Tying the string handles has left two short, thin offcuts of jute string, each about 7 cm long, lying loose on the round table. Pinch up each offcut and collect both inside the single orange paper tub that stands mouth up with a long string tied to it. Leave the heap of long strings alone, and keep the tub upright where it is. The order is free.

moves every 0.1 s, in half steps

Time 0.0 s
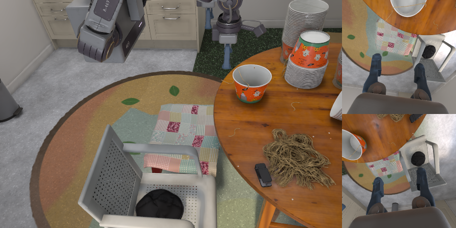C544 R531611422500600500480500402072e467539428 L525615494500600500480500402072e483536536

hold
B500500498
B500500491
B500500482
B500500473
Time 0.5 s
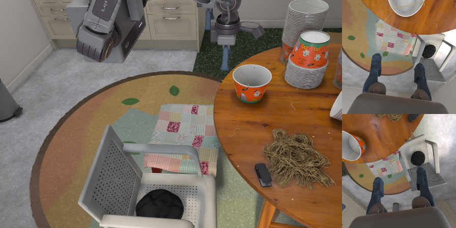C544 R529611419500600500477500403072e465539427 L525615492500600500477500403072e484536535

B500500465
B500499457
B500499450
B500499443
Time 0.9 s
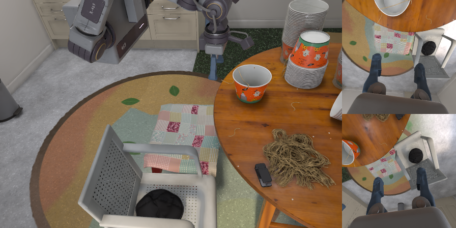C544 R521611410500600500467500405072e457539423 L524615482500600500467500405072e489536528

B500500437
B500500431
B500500426
B500499422
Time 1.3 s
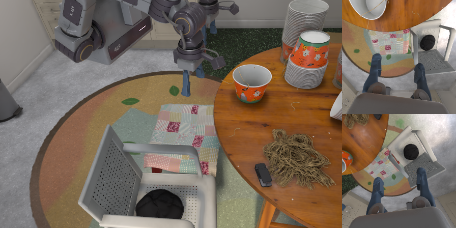C544 R501611392500600500447500415072e443539420 L520615462500600500447500415072e495536516

B500499420
B500499418
B500499417
B500499417
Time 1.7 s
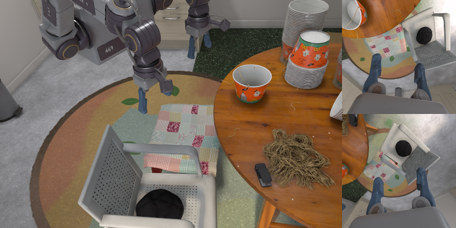C544 R478611379500600500430500428072e425539419 L512615444500600500430500428072e499536499

B500500418
B501500420
B501500423
B500499427
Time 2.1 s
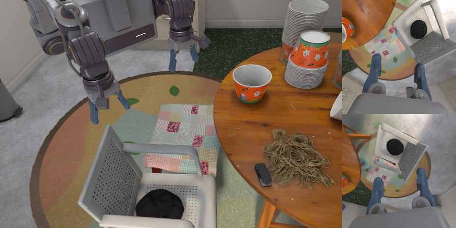C544 R446611371500600500414500450072e408539422 L496615424500600500414500449072e500536483

B500499431
B500499437
B500500443
B500500450
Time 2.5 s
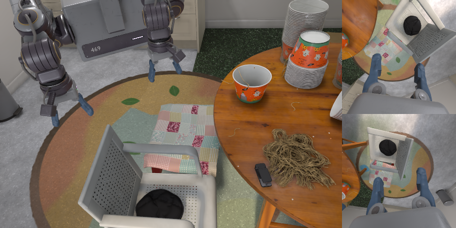C544 R423611370500600500406500467072e395539428 L482615413500600500406500467072e497536470

B500500457
B500499466
B500499474
B500500483
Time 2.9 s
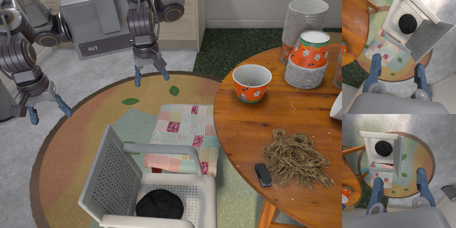C544 R410611372500600500403500477072e389539432 L473615408500600500403500477072e494536463

B500500492
hold
hold
hold
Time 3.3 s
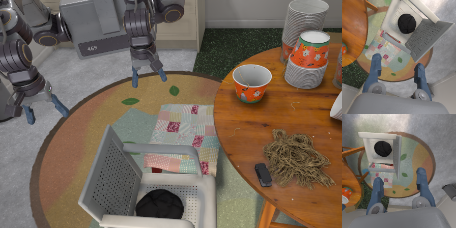C544 R408611372500600500402500479072e388539433 L472615407500600500402500479072e494536462

R500504500 L500504500
R500514500e500514500 L500514500e500514500
R500528500e500530500 L500528500e500530500
R500544500e500546500 L500544500e500546500
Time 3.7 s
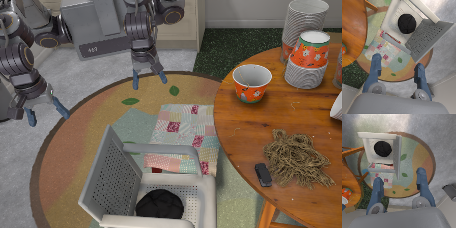C544 R408614372500600500402500479072e388541433 L472618407500600500402500479072e494537462

R500558500e500554498 L500558500e500554498
R500568500e500558496 L500568500e500558494
R500566500e500558498 L500566500e500558496
R500562500e500558498 L500562500e500558498
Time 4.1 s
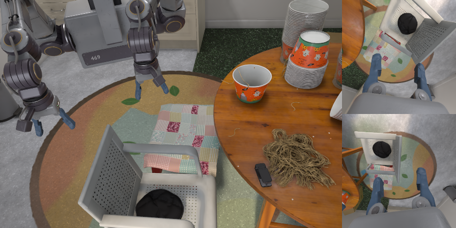C544 R408624372500600500402500479072e388550432 L472628407500600500402500479072e494546461

R500558500e500556500 L500558500e500558500
R500558500e500556500 L500558500e500556500
R500554500e500556500 L500554500e500556502
R500554500e500556502 L500554500e500556502
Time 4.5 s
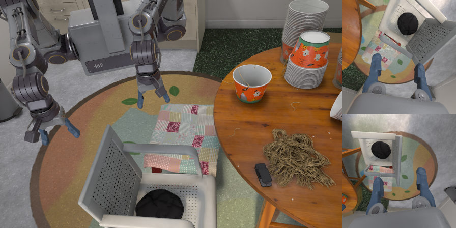C544 R408633372500600500402500479072e388559432 L472637407500600500402500479072e494555461

R500556500e500556500 L500556500e500558500
R500556500e500556500 L500556500e500556500
R500556500e500556500 L500556500e500556500
R500554500e500556502 L500554500e500556502
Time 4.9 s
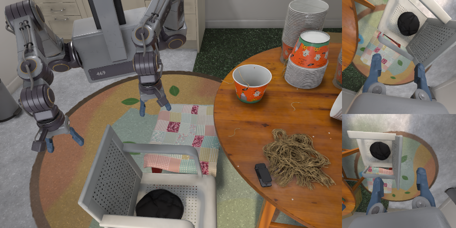C544 R408642372500600500402500479072e388568432 L472646407500600500402500479072e494564461

R500556500e500556500 L500556500e500558502
R500552500e500556502 L500552500e500556502
R500544500e500554504 L500544500e500554506
R500530500e500540504 L500530500e500540506
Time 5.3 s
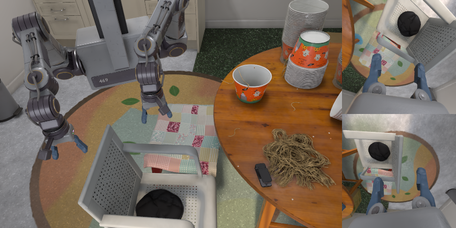C544 R408650372500600500402500479072e388577433 L472654407500600500402500479072e494573462

hold
hold
hold
hold
hold
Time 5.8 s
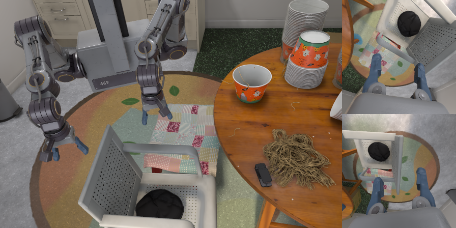C544 R408651372500600500402500479072e388580433 L472655407500600500402500479072e494576462

L523510508500488500460
L551520516500478500460
L586534529500466500460
L612542536500458500460
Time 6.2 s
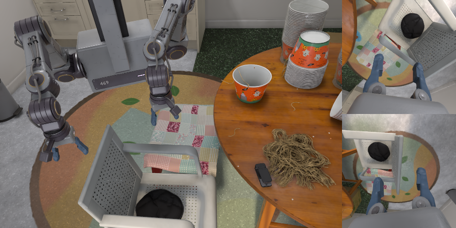C544 R408651372500600500402500479072e388580433 L480659410500600500406500467060e498576463

L629548542500454500460
L637550544500452500461
L639552545500452500500
L639552545502450498500
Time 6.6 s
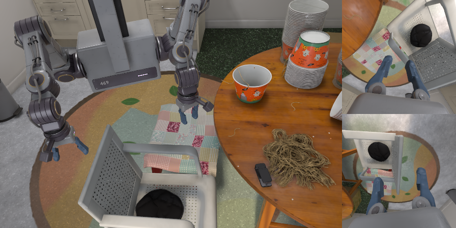C544 R408651372500600500402500479072e388580433 L502667416499600500417499444025e510577468

L639552547502450498500
L639552545500450498500
L641554547500452498500
L639556545500452498500
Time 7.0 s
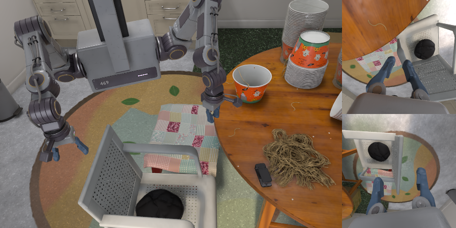C544 R408651372500600500402500479072e388580433 L521674422499600500433500426017e521581471

L633566544500452498500
L623578539500450498500
L600590534500452498500
L572594523500456498500
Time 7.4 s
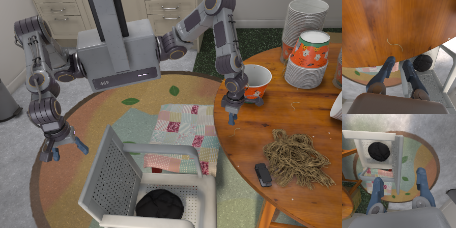C544 R408651372500600500402500479072e388580433 L540685429499600500455500411017e531588472

L545586515500468498500
L523570508500478498500
L512544503
hold
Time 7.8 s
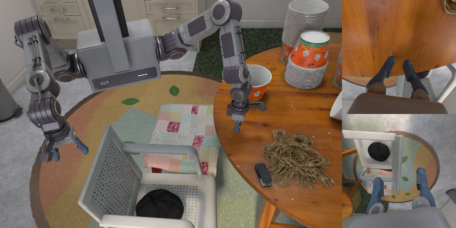C544 R408651372500600500402500479072e388580433 L546698431500600501469501405017e536596469

hold
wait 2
L500502500
L498504502500498500500
L496508502
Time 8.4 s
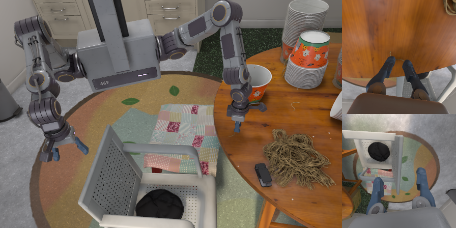C544 R408651372500600500402500479072e388580433 L546698431500600500470500405017e536596468

L496510504
L496512504498498500500
L496512504
L494512504
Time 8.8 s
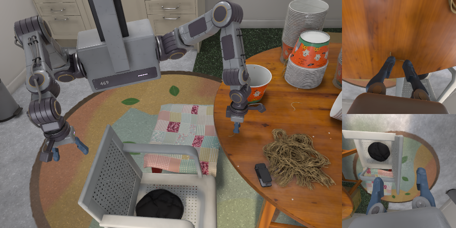C544 R408651372500600500402500479072e388580433 L545700431500600500471500404017e537597468

L494512504500498500500
L494512504
L496514504
L498514502
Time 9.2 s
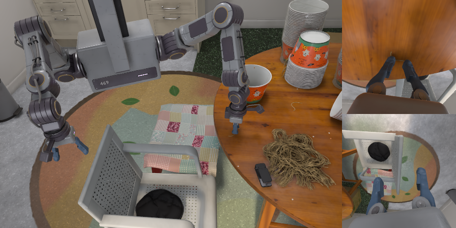C544 R408651372500600500402500479072e388580433 L544702432500600500471500404017e537598468

L500516502
L500516500
L500516500
L500516500
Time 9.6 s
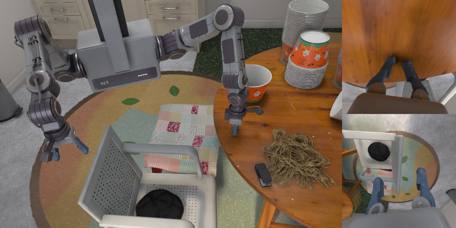C544 R408651372500600500402500479072e388580433 L544704432500600500471500404017e538599467

L500500500
hold
hold
hold
hold
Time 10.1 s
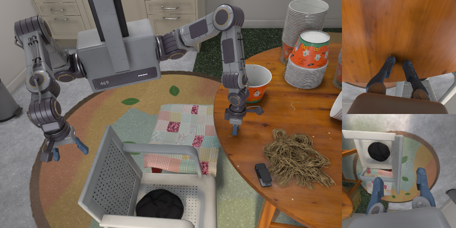C544 R408651372500600500402500479072e388580433 L544704432500600500471500404017e538599467

hold
L500502498
L500504498500500500492
L500506498500500500492
L500508500500500500492
L500506500500500500494
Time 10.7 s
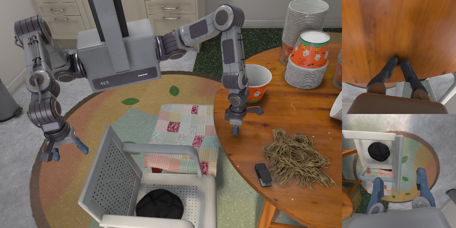C544 R408651372500600500402500479072e388580433 L544704432500600500471500404007e538600467

hold
L498504502
L498504502
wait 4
L498484502
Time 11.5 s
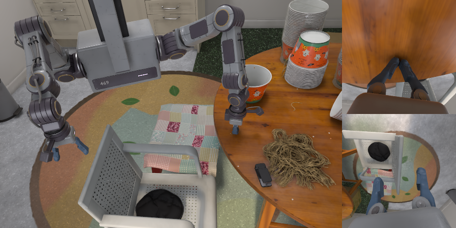C544 R408651372500600500402500479072e388580433 L544704432500600500471500404002e538600467

L498462502
L500428500
L502406500500500500495
L502422500
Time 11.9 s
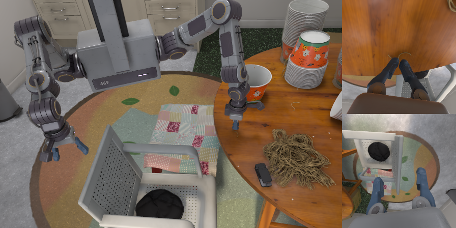C544 R408651372500600500402500479072e388580433 L544695432500600499471499404002e536594471

hold
hold
hold
hold
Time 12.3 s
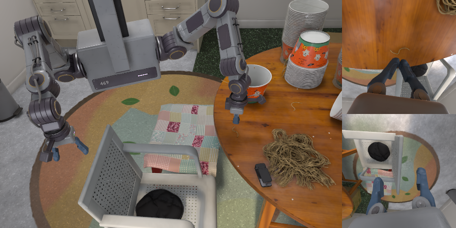C544 R408651372500600500402500479072e388580433 L544690432500600500471500404000e534591473

hold
hold
hold
L500500500500464500526
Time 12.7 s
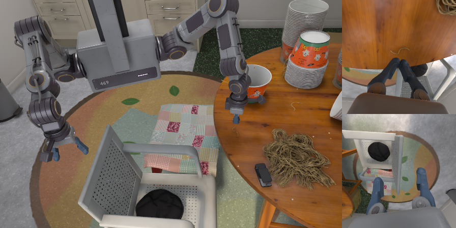C544 R408651372500600500402500479072e388580433 L544690432500600500471500404000e534591473

L500500500500428500500
L500500500500398500500
L500500500500388500500
L500500500500384502500
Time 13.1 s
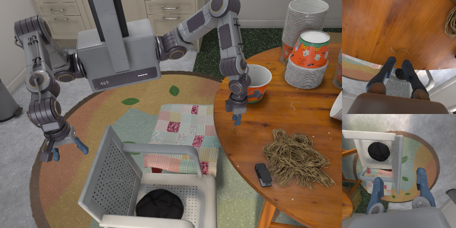C544 R408651372500600500402500479072e388580433 L544690432500600500516500401018e536592475

L500502500500386502500
L504514506500402500500
L505528510500420500500
L507538515502436500500
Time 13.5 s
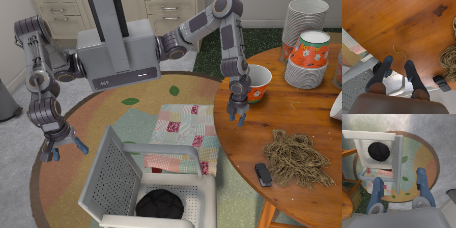C544 R408651372500600500402500479072e388580433 L545691432500600500562500422026e539595476

L507538515500448500500
L505528512500464500500
hold
hold
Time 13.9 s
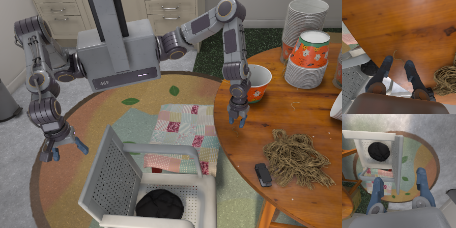C544 R408651372500600500402500479072e388580433 L546696434500600500581500442026e541599476

hold
hold
hold
L496512494
L493524487
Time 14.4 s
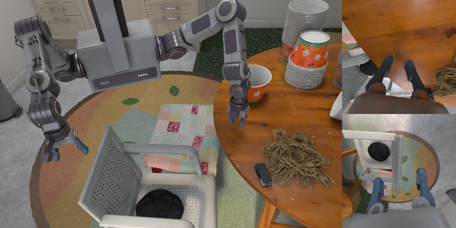C544 R408651372500600500402500479072e388580433 L546697435500600500582500443026e541599476

L489532483
L489534483
L493530489
L496524494
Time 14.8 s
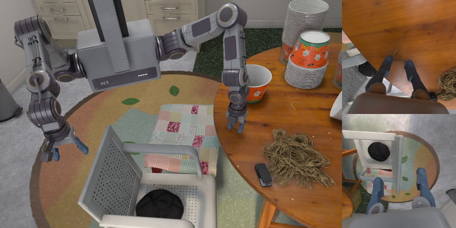C544 R408651372500600500402500479072e388580433 L544701432500600500582500443026e542602472

L500516498
L500510500500500500474
L500506500
L500506500
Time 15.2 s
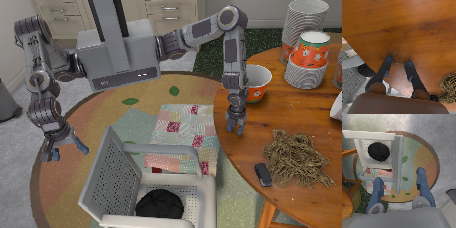C544 R408651372500600500402500479072e388580433 L544704432500600500582500443024e542603471

hold
L500506502
hold
L500504500
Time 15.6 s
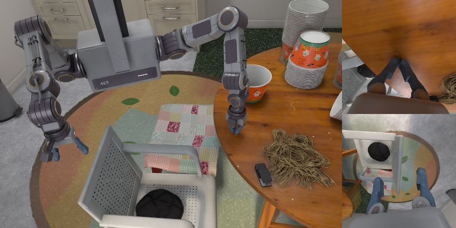C544 R408651372500600500402500479072e388580433 L544705432500600500582500443001e542604470

hold
hold
hold
L498482500
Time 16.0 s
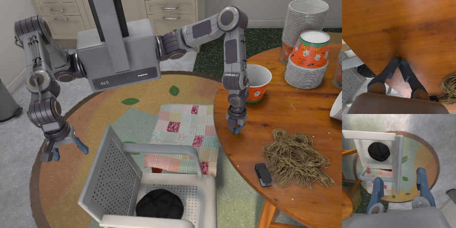C544 R408651372500600500402500479072e388580433 L544705432500600500582500443000e542604470

L498458500
L500424500
L500406500
L502422500
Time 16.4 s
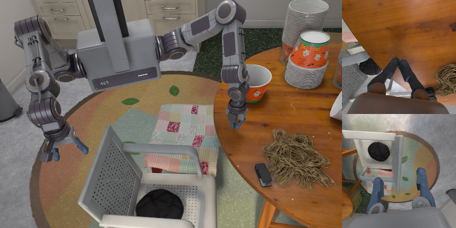C544 R408651372500600500402500479072e388580433 L544697432500600500582500443000e540598474

hold
L500480500
hold
hold
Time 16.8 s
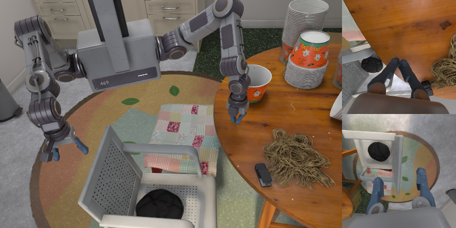C544 R408651372500600500402500479072e388580433 L544690432500600500582500443000e539595477

hold
hold
hold
hold
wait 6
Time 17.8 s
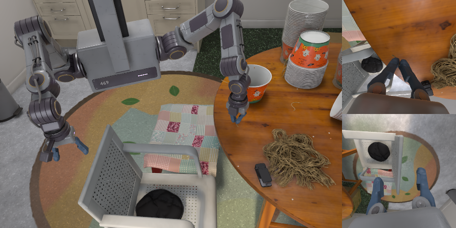C544 R408651372500600500402500479072e388580433 L544689432500600500582500443000e539595477

hold
hold
hold
hold
hold
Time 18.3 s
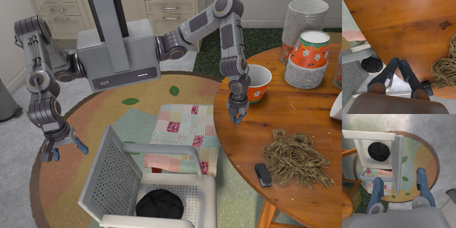C544 R408651372500600500402500479072e388580433 L544689432500600500582500443000e539595477

hold
hold
hold
hold
hold
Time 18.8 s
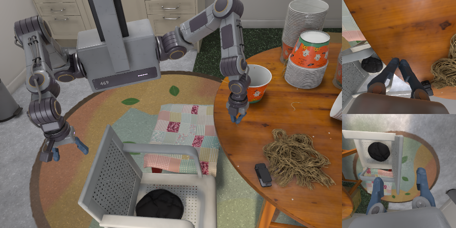C544 R408651372500600500402500479072e388580433 L544689432500600500582500443000e539595477

hold
hold
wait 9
Le494494496
Le470472478
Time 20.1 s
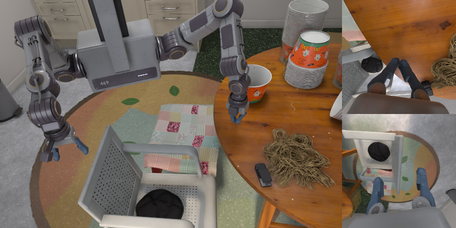C544 R408651372500600500402500479072e388580433 L544689432500600500582500443000e539595477

Le443454460
Le422448442
Le413454433
Le409464427
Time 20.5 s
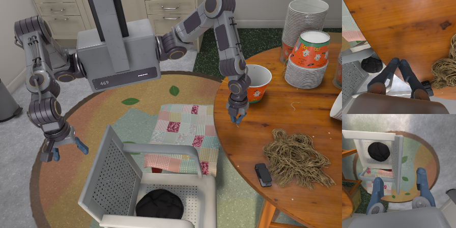C544 R408651372500600500402500479072e388580433 L544690432500600500582500443000e528588469

Le408480423
Le408494419
Le410510417
Le414524415
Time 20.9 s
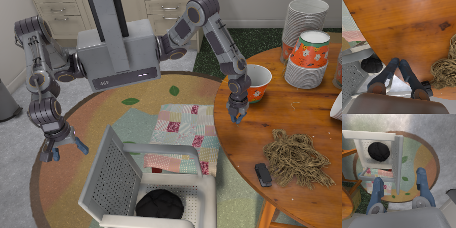C544 R408651372500600500402500479072e388580433 L544690432500600500583500444000e514586456

L498500500e420540416
L498492500e429542428
L498468498e445520462
L498438498
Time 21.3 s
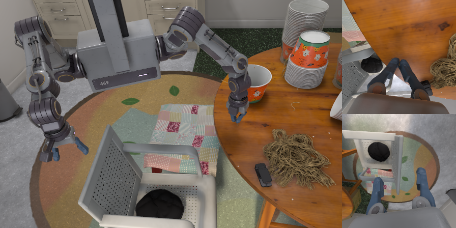C544 R408651372500600500402500479072e388580433 L544688432500600500582500443000e502591445

L500402500
L504376506
L512364525
L524370548
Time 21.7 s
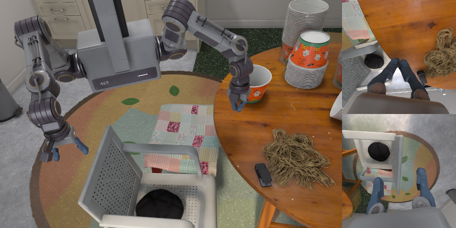C544 R408651372500600500402500479072e388580433 L545671433500600500582499443000e496583451

L540398579
L554428604
L563460623e530484532
L568480631e543496519
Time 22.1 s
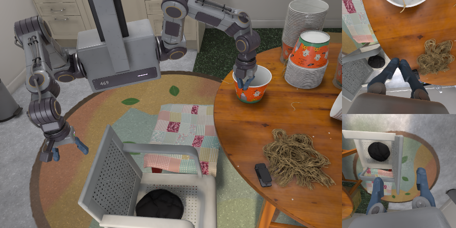C544 R408651372500600500402500479072e388580433 L551658444500600499582499443000e497577460

L570492636e555502516
L570498638502502500500
L572502640
L570518636
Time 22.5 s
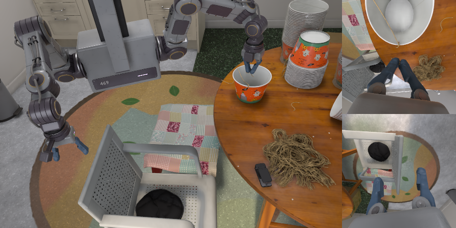C544 R408651372500600500402500479072e388580433 L563656468500600499582500443000e506578464

L563548621
L553582600
L535614571
L519632544
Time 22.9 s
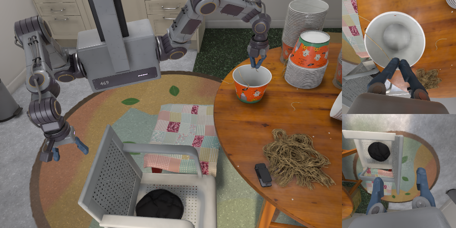C544 R408651372500600500402500479072e388580433 L572665484500600500582500443000e520582469

L508632521
L501620510
L500596504
L498572502500500498530
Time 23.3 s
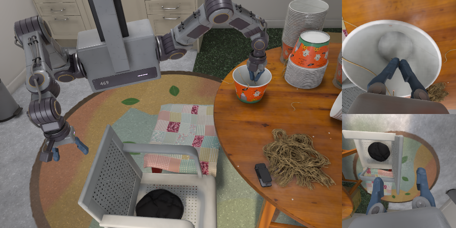C544 R408651372500600500402500479072e388580433 L573684487500600500582500443000e531590468

L500546500
L500526500
hold
hold
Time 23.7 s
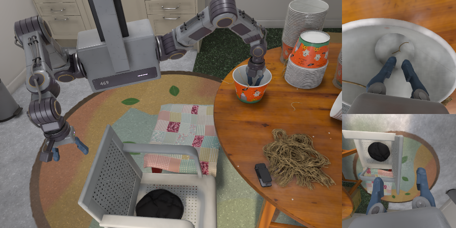C544 R408651372500600500402500479072e388580433 L573690487500600500582500443017e533593468

hold
hold
hold
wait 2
L500476500
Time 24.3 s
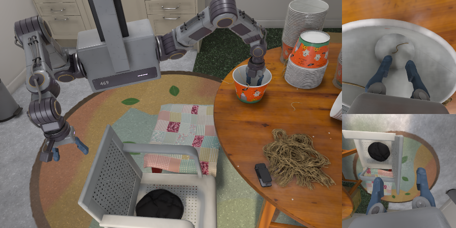C544 R408651372500600500402500479072e388580433 L573690487500600500582500443030e534593468

L500450500500502500500
L504416498500510500500
L511394493500522500487
L532390480500532502500
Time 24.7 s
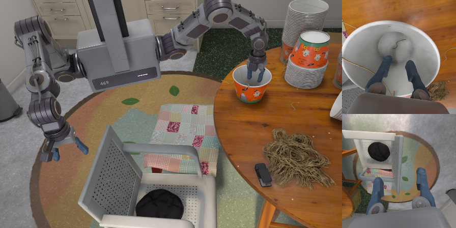C544 R408651372500600500402500479072e388580433 L574680487501600500579499439030e528588468

L557402466500538502500
L582436452500540502500
L601472439500540500509
L611504434500540500500
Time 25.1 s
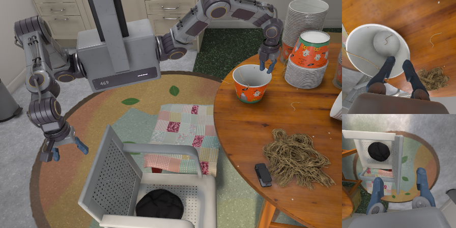C544 R408651372500600500402500479072e388580433 L584668481500600500565500424017e529587472

L616524430500540500500
L616538430500540498500
L611550432498540498491
L599570437498540498500
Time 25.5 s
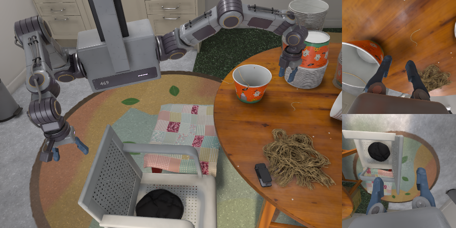C544 R408651372500600500402500479072e388580433 L602672470499600501547502412030e542601476

L584588448496538498500
L561596466496536498500
L541594483496532498500
L524580496498524498500
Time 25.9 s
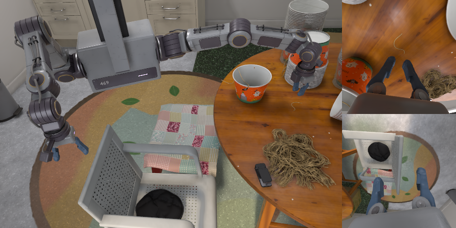C544 R408651372500600500402500479072e388580433 L612685463498600501529501404016e551622479

L514564501498516496500
L508542503
L504522502498504498500
hold
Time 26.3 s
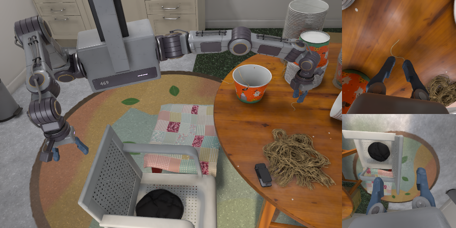C544 R408651372500600500402500479072e388580433 L614695463500600501521501402016e552629479

L502502500
hold
hold
L494514498
L486528495
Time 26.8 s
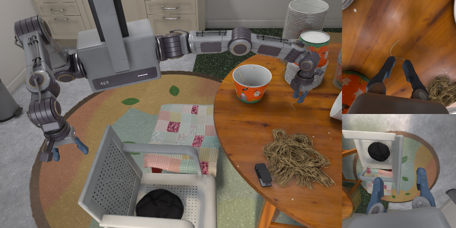C544 R408651372500600500402500479072e388580433 L615695463500600500520500402016e552629479

L483540493
L483544493
L488540495
L492530497
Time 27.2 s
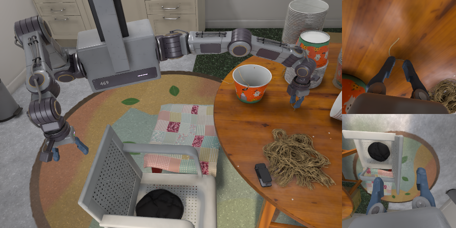C544 R408651372500600500402500479072e388580433 L612701462500600500520500402016e552629477

L496520498
L500512500498500500483
L500508500
L500508500
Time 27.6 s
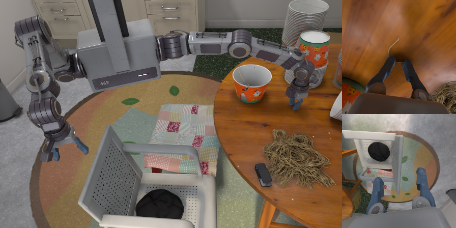C544 R408651372500600500402500479072e388580433 L612704461500600500520500402016e552630477

L500508500500500500500
hold
hold
hold
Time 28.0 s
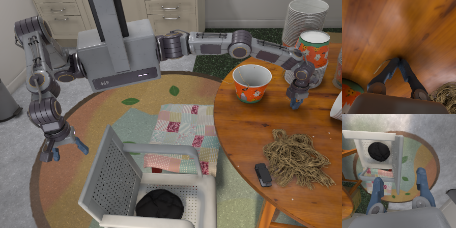C544 R408651372500600500402500479072e388580433 L612704461500600499520499402000e552631477

hold
hold
hold
hold
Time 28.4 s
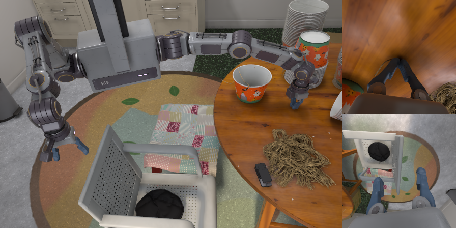C544 R408651372500600500402500479072e388580433 L612704461500600499520499402000e552631477

L498502504
L498484502
L498462502
L498428500
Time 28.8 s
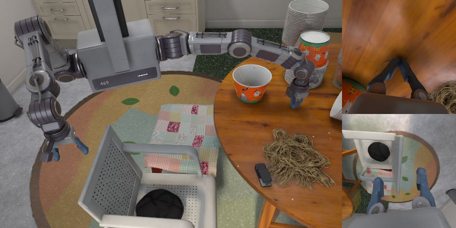C544 R408651372500600500402500479072e388580433 L612703461500600500520500402000e552629477

L500406500
L500422502
hold
hold
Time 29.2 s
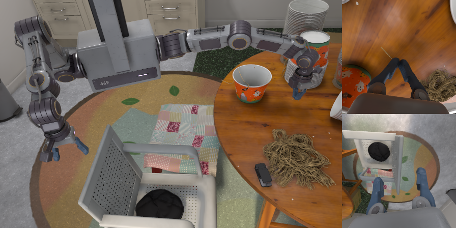C544 R408651372500600500402500479072e388580433 L612691461500600499520499402000e551621477

hold
L500498500
hold
hold
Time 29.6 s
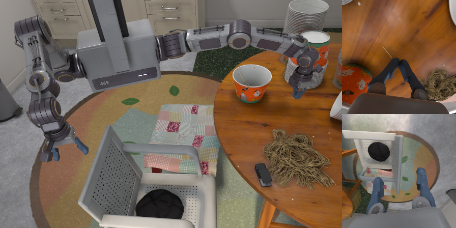C544 R408651372500600500402500479072e388580433 L612690461500600500520500402000e551621477

hold
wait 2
L500474500
L500444500e496476506
L500404500e491458509
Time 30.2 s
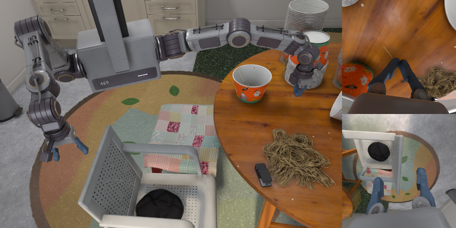C544 R408651372500600500402500479072e388580433 L612687461500600499520500402000e550619477

L496378502e487446515
L481364511e477424514
L462364523502500500500
L434386545
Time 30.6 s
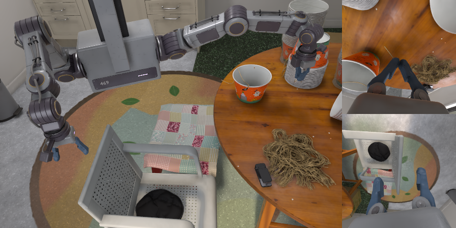C544 R408651372500600500402500479072e388580433 L608664463501600500520499402000e547608479

L411410564
L390438578
L377458585
L373480587
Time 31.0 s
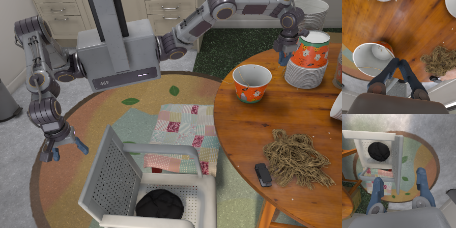C544 R408651372500600500402500479072e388580433 L592655475501600500520500402000e534590475

L375502583
L392542572
L414582556
L443618536
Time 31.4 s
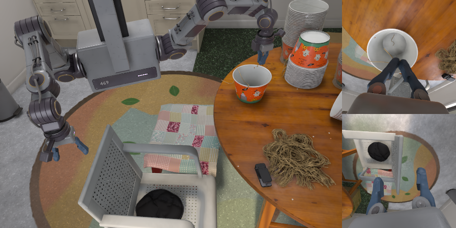C544 R408651372500600500402500479072e388580433 L577660485501600500520499402000e524586466

L468636522
L485632511
L494620506e548562482
L498596504e539554487
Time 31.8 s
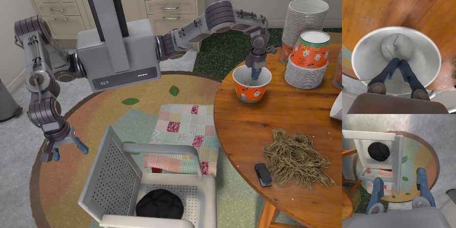C544 R408651372500600500402500479072e388580433 L573682487500600500520500402000e530594461

L498574502500500500530
L500548500
L500526500
L500512500
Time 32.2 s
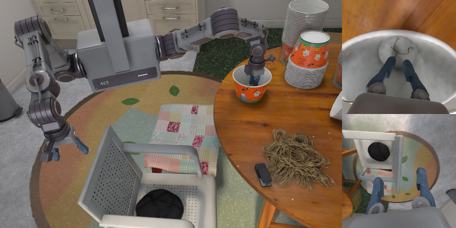C544 R408651372500600500402500479072e388580433 L573690487500600500520500402015e534600460

hold
hold
hold
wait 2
L500472500
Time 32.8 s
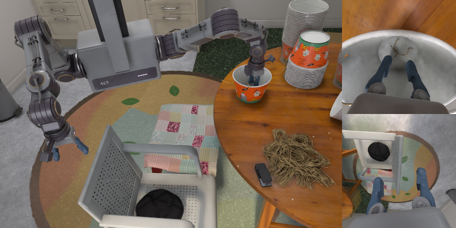C544 R408651372500600500402500479072e388580433 L573690487500600500520500402030e534600460

L500442500
L500404500
L498376498
L494358494
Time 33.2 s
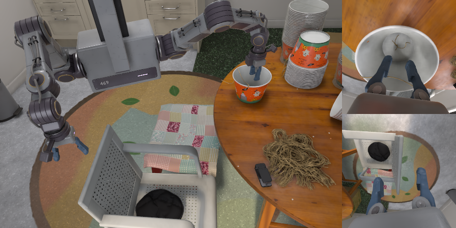C544 R408651372500600500402500479072e388580433 L573678487500600500520500402030e529594460

L485354485
L463372463
L441396437e401456477
L428428422
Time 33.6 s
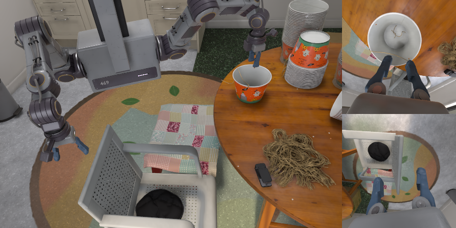C544 R408651372500600500402500479072e388580433 L569657482501600500520500402030e516584461

L424452420
L435472431
L448482446
L468492466
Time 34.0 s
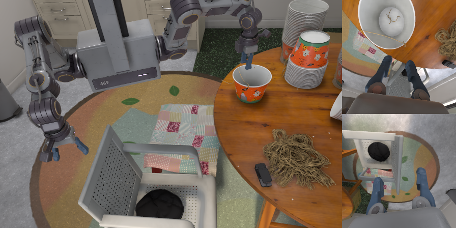C544 R408651372500600500402500479072e388580433 L557651470501600500520500402030e503582456

L483496483500500500500
hold
hold
hold
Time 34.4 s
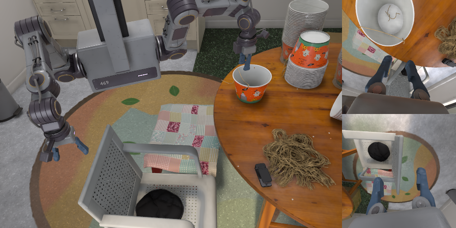C544 R408651372500600500402500479072e388580433 L556651469501600500520500402030e500581455

hold
hold
hold
hold
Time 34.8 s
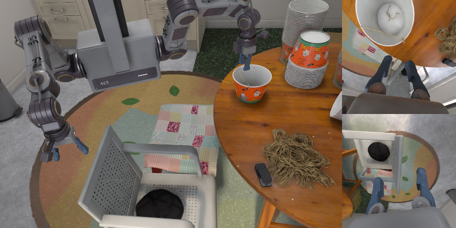C544 R408651372500600500402500479072e388580433 L556651469501600500520500402030e500581455

hold
hold
hold
hold
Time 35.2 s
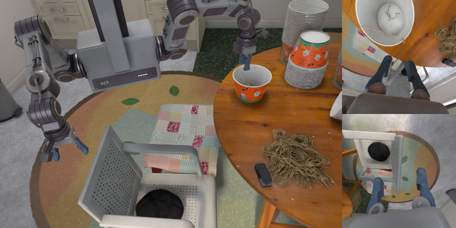C544 R408651372500600500402500479072e388580433 L556651469501600500520500402030e500581455

done
